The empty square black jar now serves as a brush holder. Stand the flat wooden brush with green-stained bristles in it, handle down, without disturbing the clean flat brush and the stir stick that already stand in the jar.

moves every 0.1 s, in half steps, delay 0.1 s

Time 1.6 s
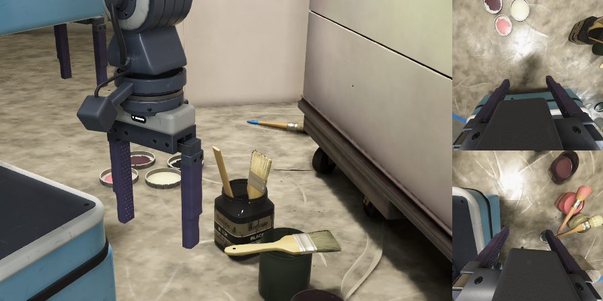C523 R481581380500600500584500445080e490444373 L436571488500600500584500445080e416437482

hold
R507500506 L495500503
R515500516 L486500509
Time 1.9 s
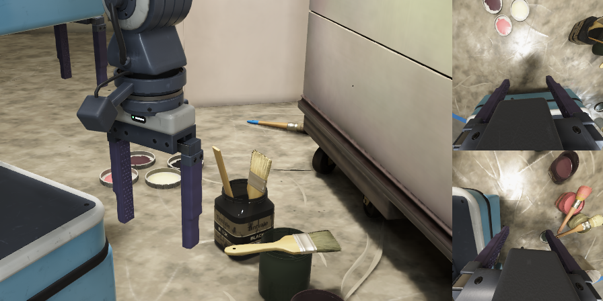C523 R481581380500600500584500445080e490444373 L436571488500600500584500445080e416437482

R535502537500506500500 L466500521
R554502560500512502500 L447500535
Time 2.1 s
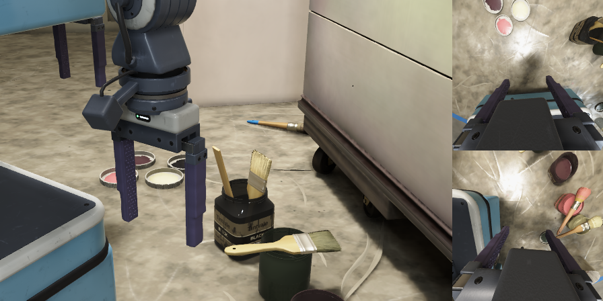C523 R483581381500600500584500445080e491444374 L435571489500600500584500445080e416436482

R570506578500522502500 L431500544
R580508590500530502500 L423500550
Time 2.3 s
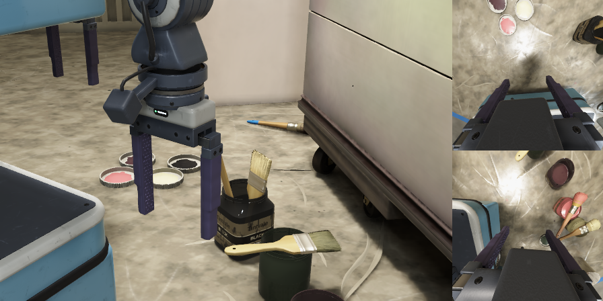C523 R488581386499600500581501442080e495444380 L430571492500600500584500445080e415436485

R585514595499538504500 L419500551
R587516596501542504500 L418500553
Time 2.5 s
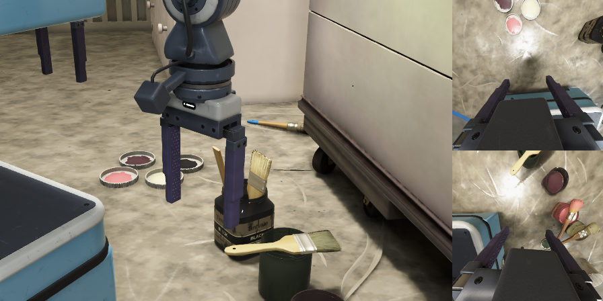C523 R495582394499600499576501435080e499445390 L424571496500600500584500445080e412435489

R583520593501546504500 L419500551
R580522588499546506500 L423498550
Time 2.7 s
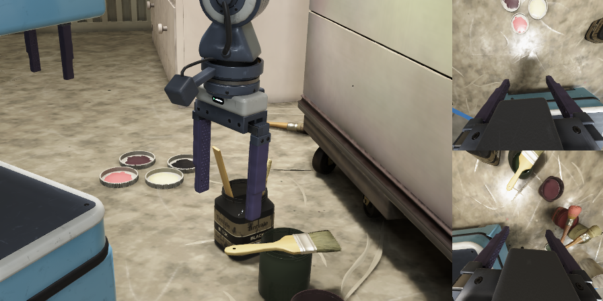C523 R502583402497600500567502426080e503446400 L417571501500600500584500445080e409435494

R579524586497544505497 L435498543
R578528581495544505500 L452498532
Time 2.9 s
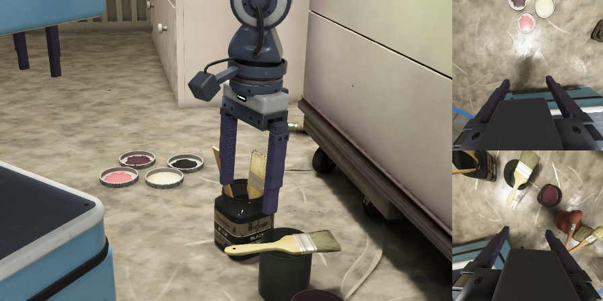C523 R509585410495600500556503417080e505448408 L410571505500600500584500445080e405434499

R578532581493546505495 L471498520
R572538580493548505500 L487498511
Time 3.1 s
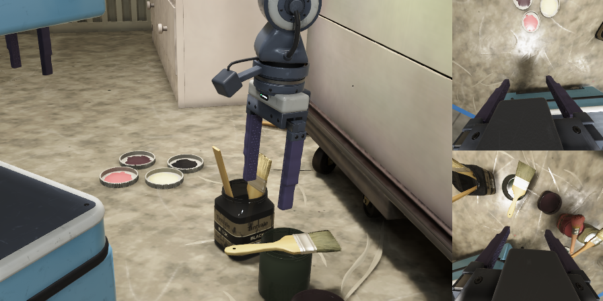C523 R515588417493600499546502411072e507451415 L406571508500600500584500445080e402434503

R570546578495544505495
R567554575495538503500
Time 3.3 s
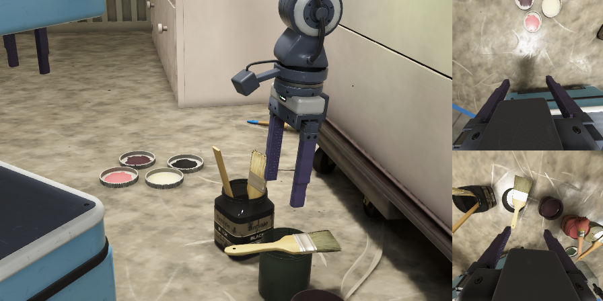C523 R522591423491600498533501406067e509455421 L405571508500600500584500445080e400434504

R559554565498526502500
R542546549
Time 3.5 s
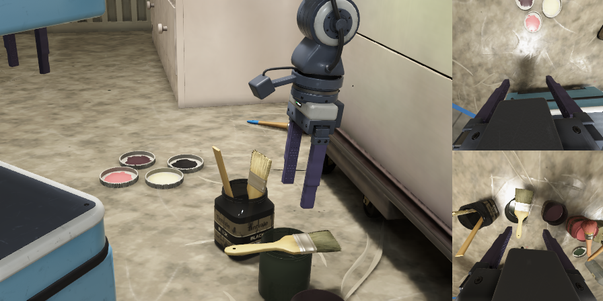C523 R527596430490599497522499403067e511461426 L405571509500600500584500445080e400434504

R526530529500506500500
R511516513
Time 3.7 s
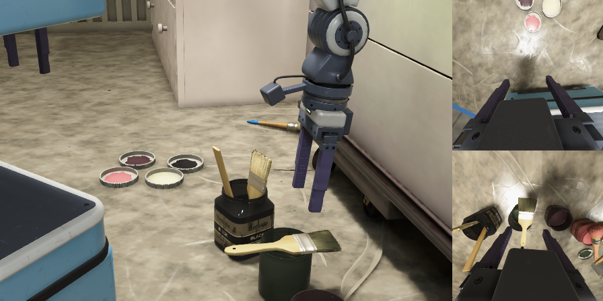C523 R531600434490599497519499402067e512467429 L405571509500600500584500445080e400434504

hold
hold
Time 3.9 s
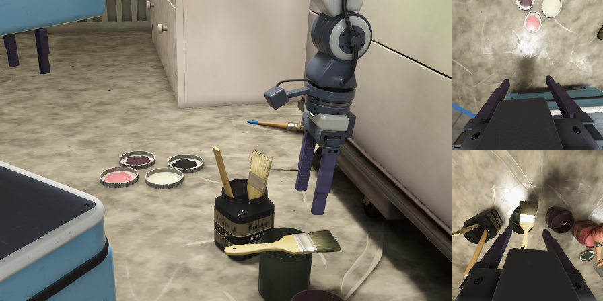C523 R532601435490599497518499402067e512469430 L405571509500600500584500445080e400434504

hold
R500500500
R500510500e500510498 L500510500e500510500
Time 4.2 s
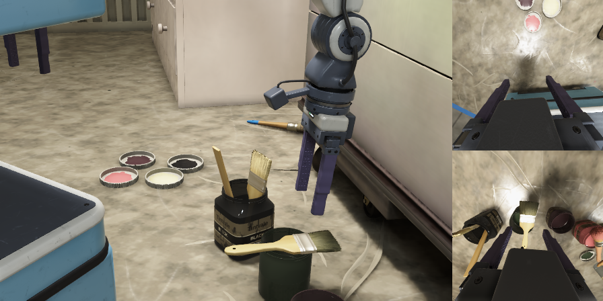C523 R532601435490599497518499402067e512469430 L405571509500600500584500445080e400434504

R500528500e500526498 L500526500e500526500
R500544500e500544498 L500544500e500544502
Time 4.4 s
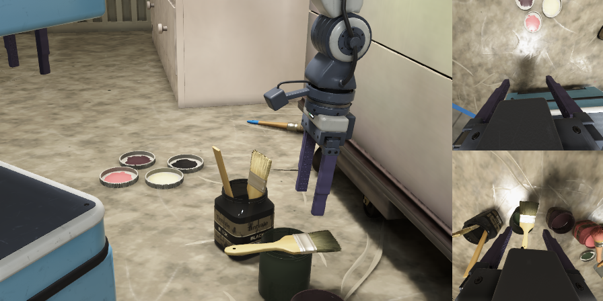C523 R532602435490599497518499402067e513469430 L405572509500600500584500445080e400434504

R500552500e500550498 L500552500e500552500
R500546500e498546498 L500546500e496546499
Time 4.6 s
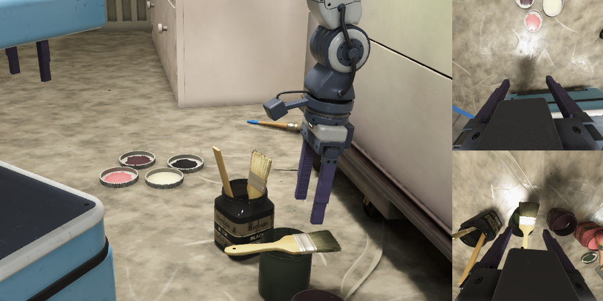C523 R532606435490599497518499402067e513473430 L405576509500600500584500445080e401438504

R500530500 L500530500e497530497
hold
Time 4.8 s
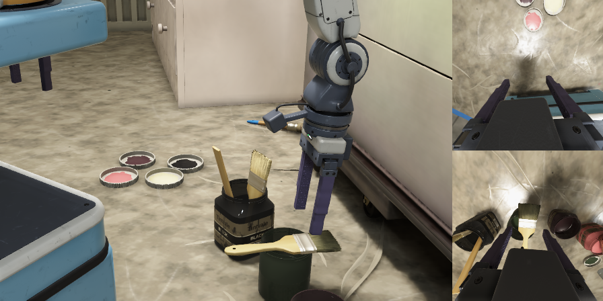C523 R532610435490599497518499402067e513477430 L405580509500600500584500445080e401442504

hold
hold
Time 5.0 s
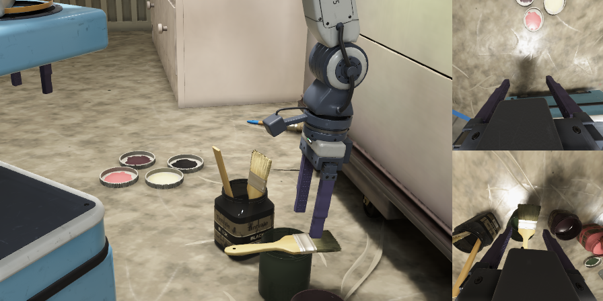C523 R532611435490599497518499402067e512479430 L405581509500600500584500445080e400444504

R502508500
R506516501
R510530502
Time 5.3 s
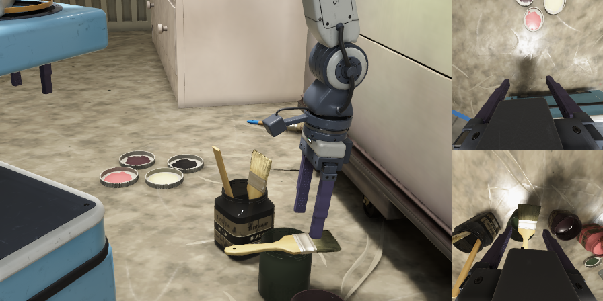C523 R532611435490599497518499402067e513479430 L405581509500600500584500445080e400444504

R512542503
R508544502
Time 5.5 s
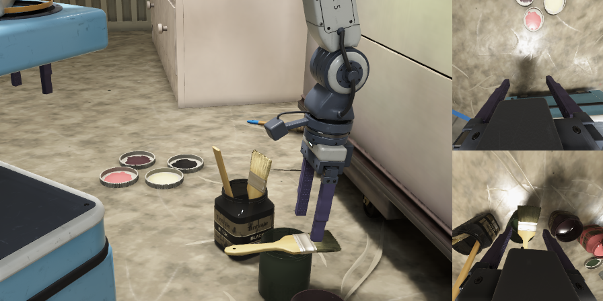C523 R533613435490599497518499402067e513481430 L405581509500600500584500445080e400444504

R504538501
R502524500
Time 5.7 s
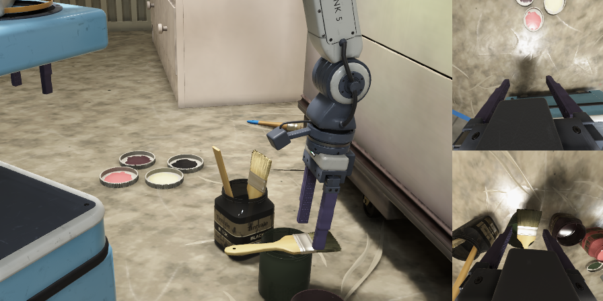C523 R534617435490599497518499402067e514485431 L405581509500600500584500445080e400444504

R500514500
hold
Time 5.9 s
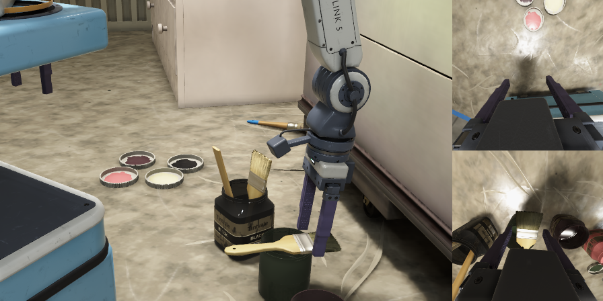C523 R534620435490599497518499402067e514488431 L405581509500600500584500445080e400444504

hold
R500502500
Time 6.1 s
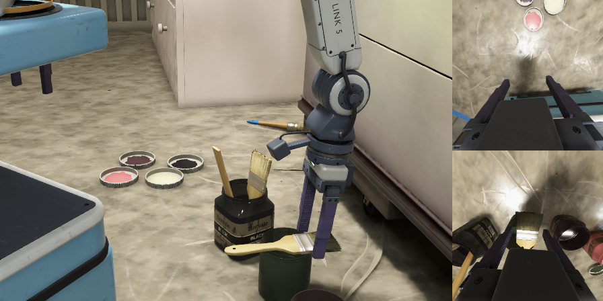C523 R534620435490599497518499402067e514488431 L405581509500600500584500445080e400444504

R500502500502502500460
R500500500502502500460
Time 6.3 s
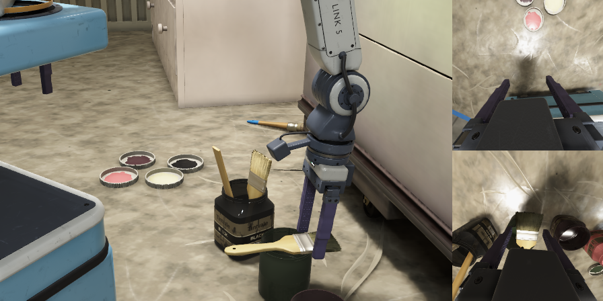C523 R534620435490599497518499402067e514489431 L405581509500600500584500445080e400444504

R500500498500500500460
R500500498500500500490
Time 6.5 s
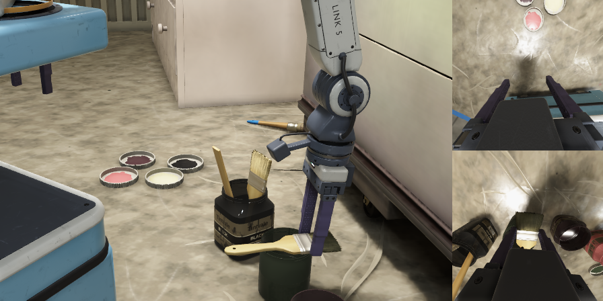C523 R534621435490599498517500402048e515489430 L405581509500600500584500445080e400444504

R500500500500500500490
R500500500500500500490
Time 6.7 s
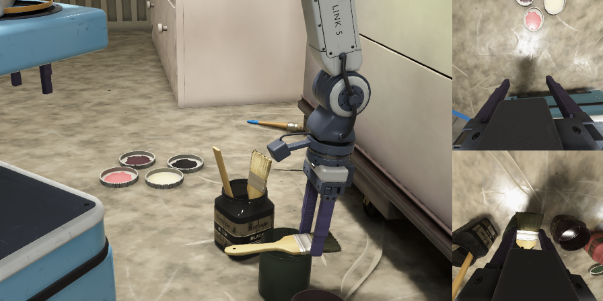C523 R534621435490599498518500402048e515489430 L405581509500600500584500445080e400444504

hold
hold
hold
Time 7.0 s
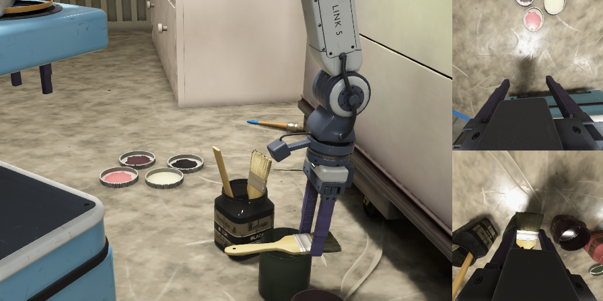C523 R534621435490599498518500402048e515489430 L405581509500600500584500445080e400444504

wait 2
R500492502500500498500
R501484504503500497500
R505462513506502493500
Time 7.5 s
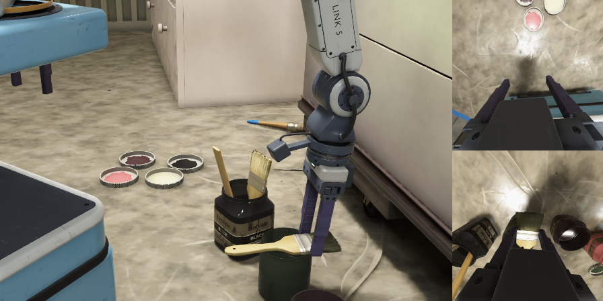C523 R534620435490599498518500402048e515489430 L405581509500600500584500445080e400444504

R509444523509504488500
R514426538511510478500
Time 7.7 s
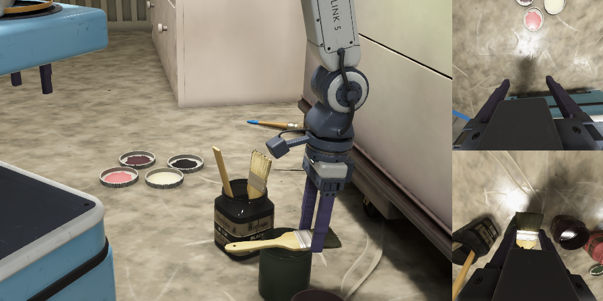C523 R534618436491600499518501402048e514486430 L405581509500600500584500445080e400444504

R514420546511514470500
R513426550508518465500
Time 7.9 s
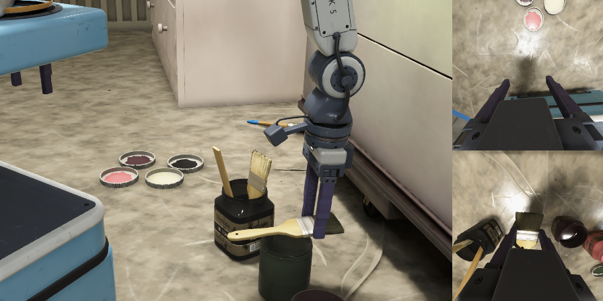C523 R535612438497600502516503401048e513480431 L405581509500600500584500445080e400444504

R510436545503520462500
R505448540495520460500
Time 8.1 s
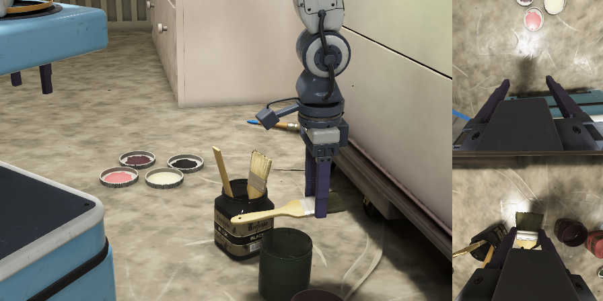C523 R536606443507600505511504401048e509472433 L405581509500600500584500445080e400444504

R501454533489520460500
R498458526480520463500
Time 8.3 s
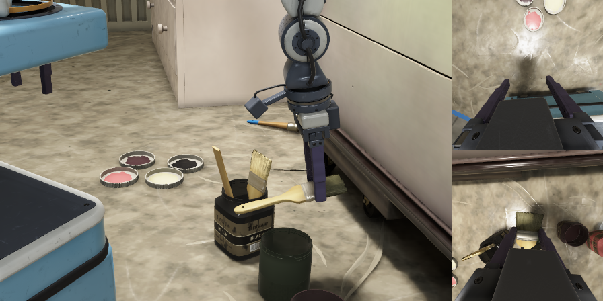C523 R537601447519598505505504400048e506468437 L405581509500600500584500445080e400444504

R494458525477522464500
R490460526477522466500
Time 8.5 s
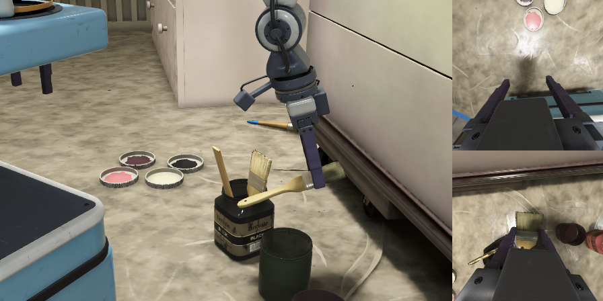C523 R537597449530595498500498400048e502465443 L405581509500600500584500445080e400444504

R486460527477522466500
R483462529477522466500
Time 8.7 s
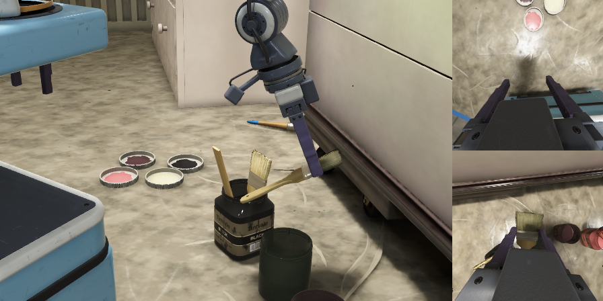C523 R536594451540591490493492401048e498464450 L405581509500600500584500445080e400444504

R478464532477524464500
R474466533479524465500
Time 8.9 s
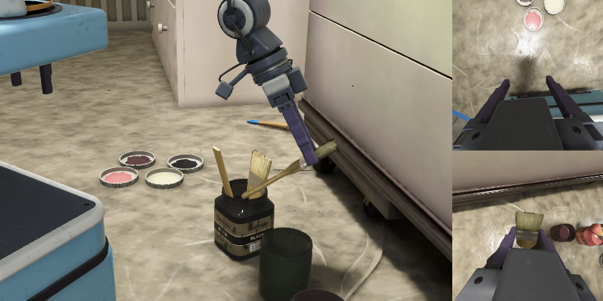C523 R535590454547586481486486402048e493464457 L405581509500600500584500445080e400444504

R470466534482524463500
R468468534484524463500
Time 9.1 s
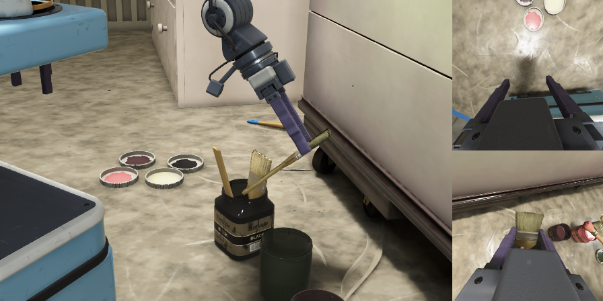C523 R533588457554579472477482404048e488465464 L405581509500600500584500445080e400444504

R464470533484522461500
R462472532486522462500
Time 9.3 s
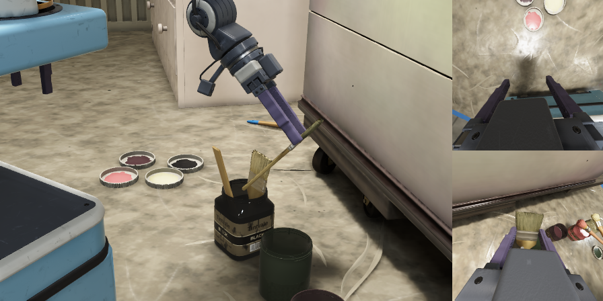C523 R531585460560571464468480407048e483467471 L405581509500600500584500445080e400444504

R458476531487520460500
R458478529487520460500
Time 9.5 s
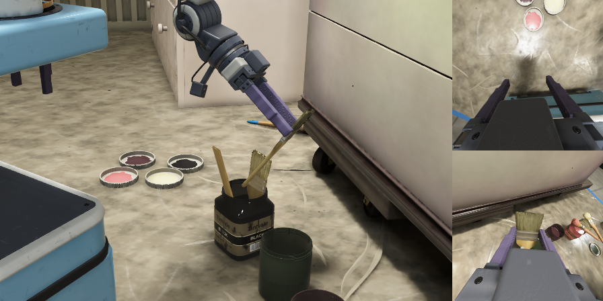C523 R527582462565562457460480410048e477471476 L405581509500600500584500445080e400444504

R456482529487518458500
R457484527487518458500
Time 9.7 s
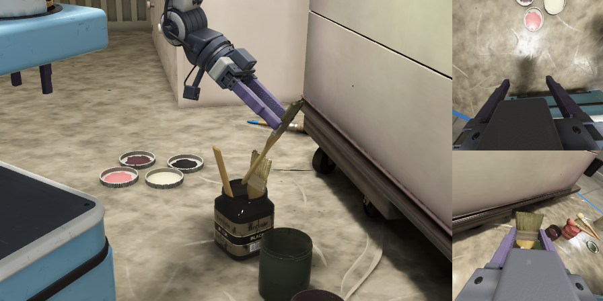C523 R524580465569553451453482414048e472475481 L405581509500600500584500445080e400444504

R455486527487518458500
R455488525487518460500
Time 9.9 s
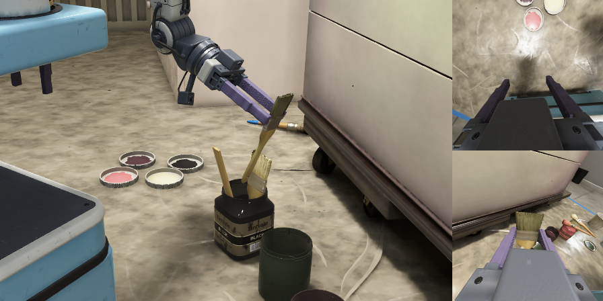C523 R520579467573542445446485417048e467481486 L405581509500600500584500445080e400444504

R453492526489518460500
R449498527489518460500
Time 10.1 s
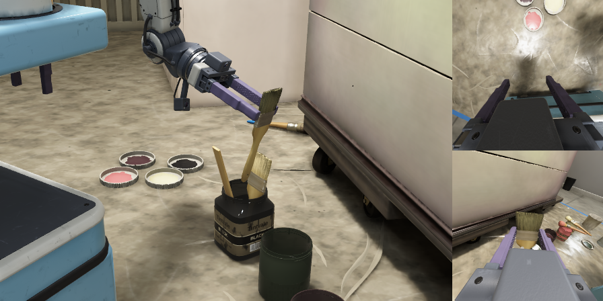C523 R516578470574531440440488421048e463488489 L405581509500600500584500445080e400444504

R444502528490516463500
R450508523490514471500
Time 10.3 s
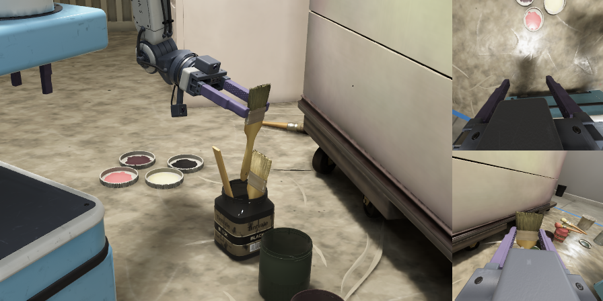C523 R512577472573520435435493424048e459495491 L405581509500600500584500445080e400444504

R459508519494508480500
R475508511496504489500
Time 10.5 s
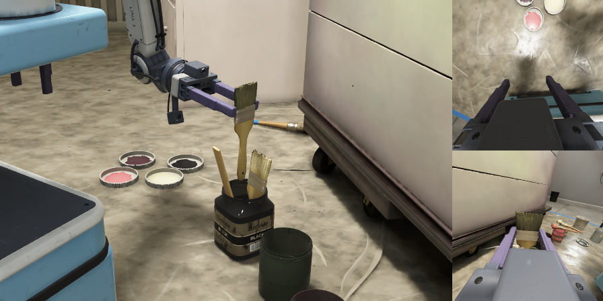C523 R507578474572511431431498428048e455502492 L405581509500600500584500445080e400444504

hold
hold
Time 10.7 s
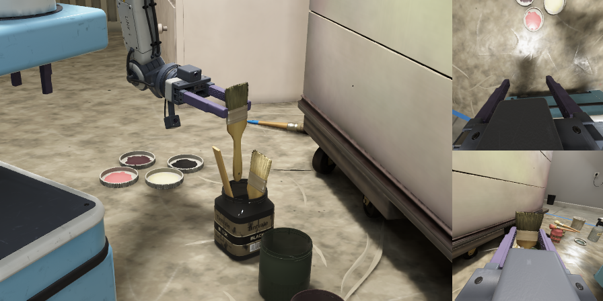C523 R505579476571507430430500429048e453506493 L405581509500600500584500445080e400444504

hold
R500510500
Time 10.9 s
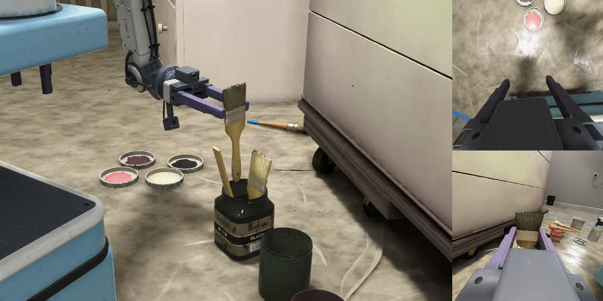C523 R504579476571506430430500429048e453507493 L405581509500600500584500445080e400444504

R502522500500502500500
R502546498
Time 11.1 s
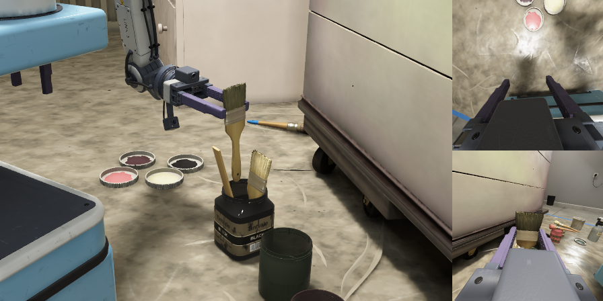C523 R504579476571506430430500429048e453507493 L405581509500600500584500445080e400444504

R504564499502502500500
R503582497
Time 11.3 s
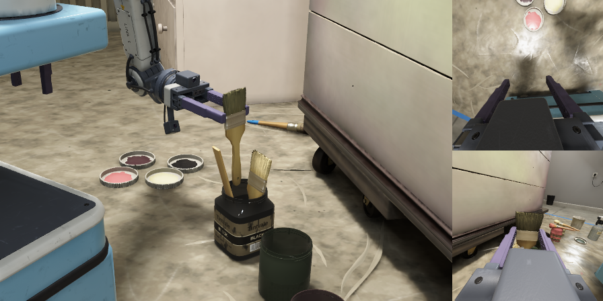C523 R504582476570506429429500429048e453511492 L405581509500600500584500445080e400444504

R502590498
R503594497
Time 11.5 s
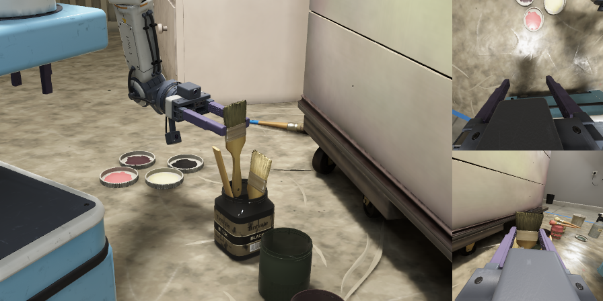C523 R505589476570507429429500430048e453518491 L405581509500600500584500445080e400444504

R502592498
R502580498
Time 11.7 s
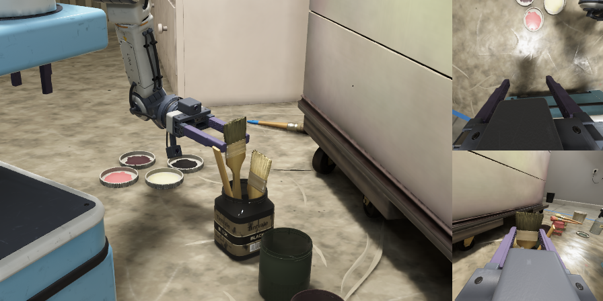C523 R505597475570507429429500430048e453527489 L405581509500600500584500445080e400444504

R502564500
R502542500
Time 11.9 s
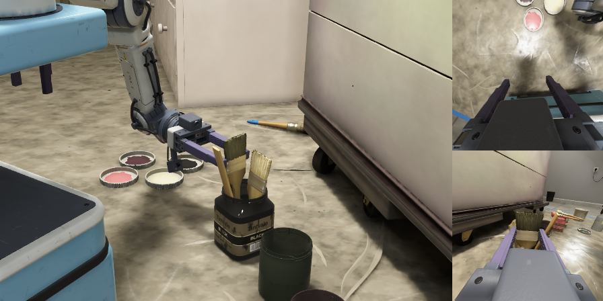C523 R505604475570507429429500430048e452536485 L405581509500600500584500445080e400444504

R500524500
hold
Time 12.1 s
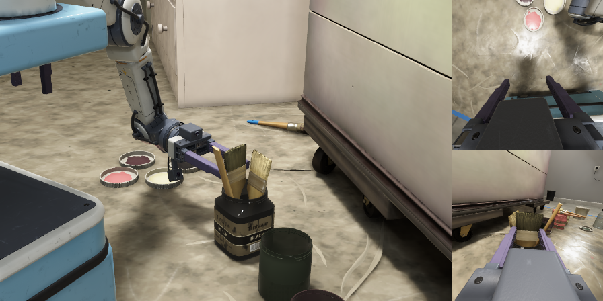C523 R505608475570507429429500430048e452542482 L405581509500600500584500445080e400444504

R500504500
hold
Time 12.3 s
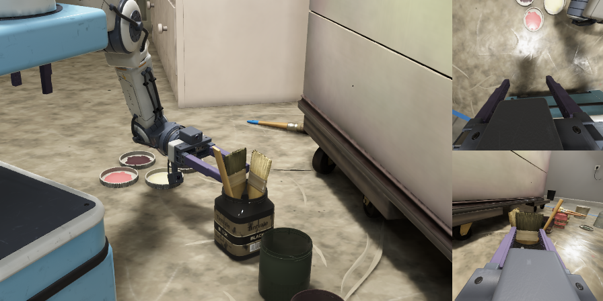C523 R505610475570507429429500430048e451544481 L405581509500600500584500445080e400444504

hold
hold
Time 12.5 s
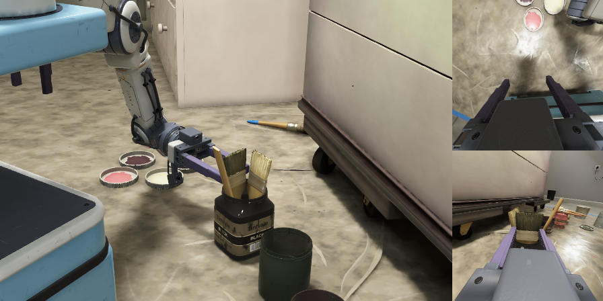C523 R505610475570507429429500430048e451544481 L405581509500600500584500445080e400444504

R500500500500502500510
R500500500500502500507
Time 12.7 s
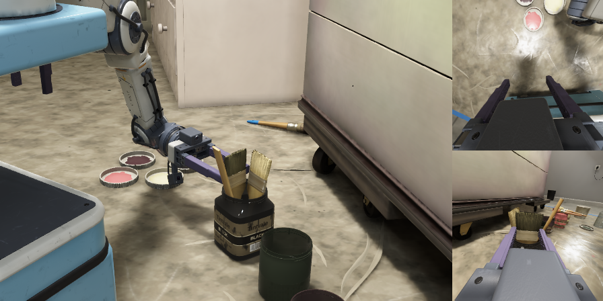C523 R505610475570507429429500430048e451544481 L405581509500600500584500445080e400444504

hold
hold
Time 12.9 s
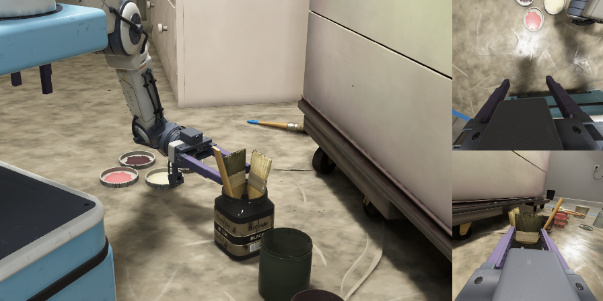C523 R505610475570507429428500430055e451545481 L405581509500600500584500445080e400444504

hold
R497498503
R492496506
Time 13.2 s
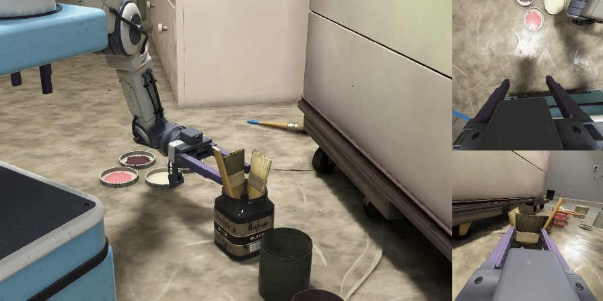C523 R505610475570507429428500430055e451545481 L405581509500600500584500445080e400444504

R481490518502500500500
R471484528503500503510
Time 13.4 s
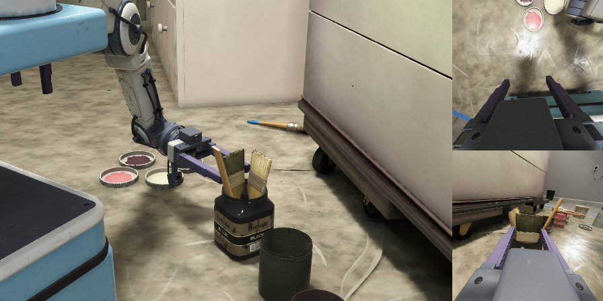C523 R505610476570507429428500430055e451545481 L405581509500600500584500445080e400444504

R457472544506500508500
R447458551511500513520
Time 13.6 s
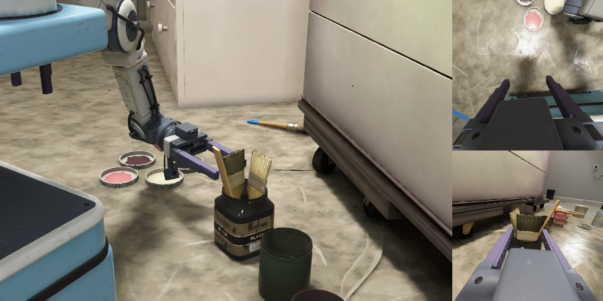C523 R502608478570508429428501430065e450544482 L405581509500600500584500445080e400444504

R444438557515500516500
R444424555519500517500
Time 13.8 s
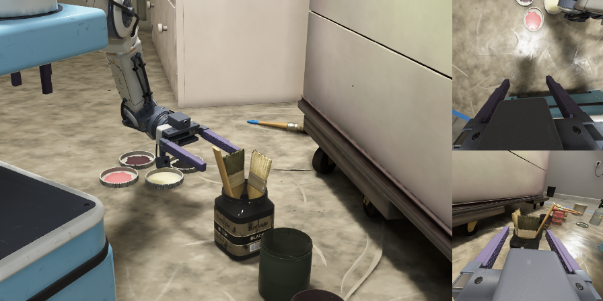C523 R497605483569513429429500430080e447538485 L405581509500600500584500445080e400444504

R452416547517500516500
R463416537513500513500
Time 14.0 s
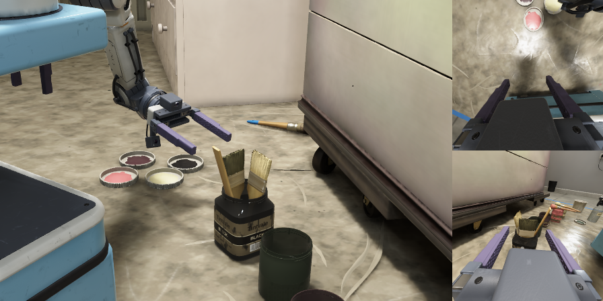C523 R493598488569521430429500430080e445527490 L405581509500600500584500445080e400444504

R476430523508500508500
R487450513
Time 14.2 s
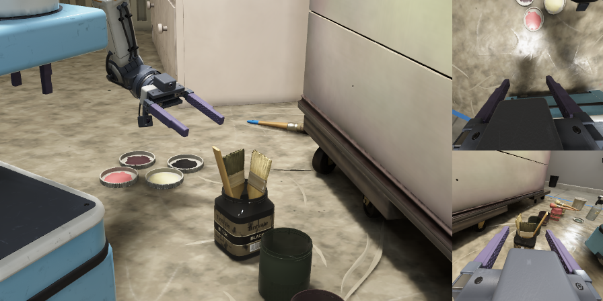C523 R490591491568526432429500430080e443516493 L405581509500600500584500445080e400444504

R492472506
hold
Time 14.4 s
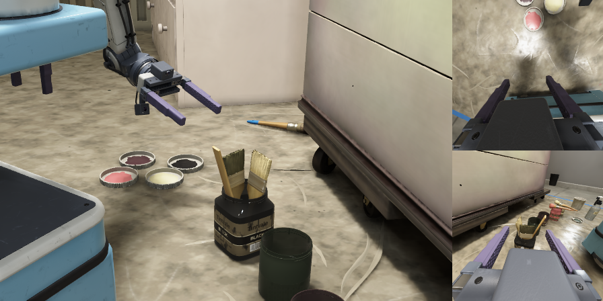C523 R489587492568528432429501430080e442509494 L405581509500600500584500445080e400444504

hold
hold
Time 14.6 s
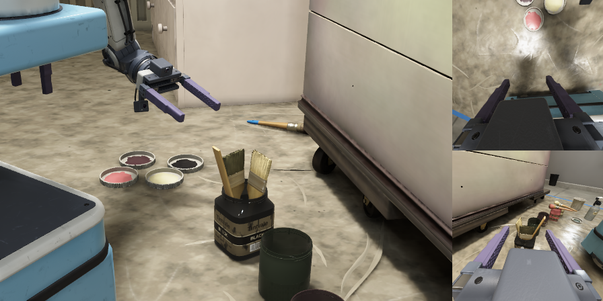C523 R488586492568528432429500430080e442508494 L405581509500600500584500445080e400444504

hold
hold
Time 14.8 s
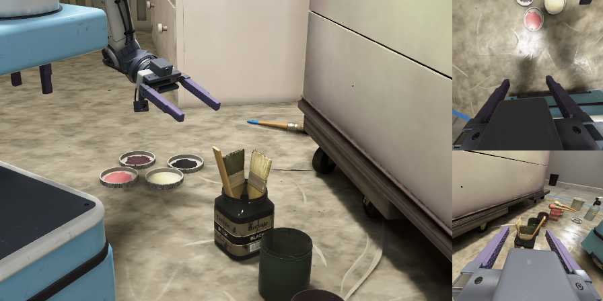C523 R488586492568528432429500430080e442508494 L405581509500600500584500445080e400444504

hold
hold
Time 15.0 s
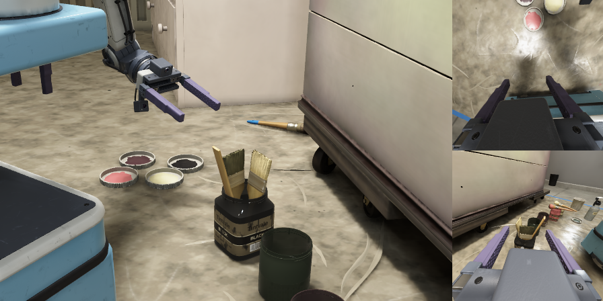C523 R488586492568527432429500430080e442508494 L405581509500600500584500445080e400444504

hold
hold
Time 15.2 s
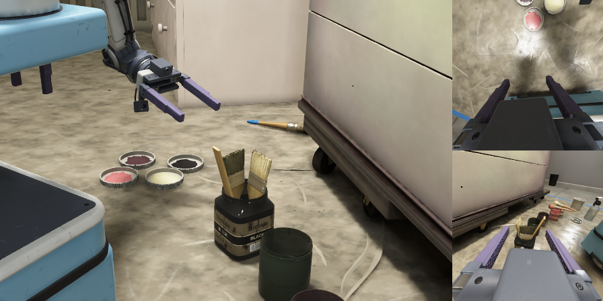C523 R488586492568527432429500430080e442508494 L405581509500600500584500445080e400444504

done
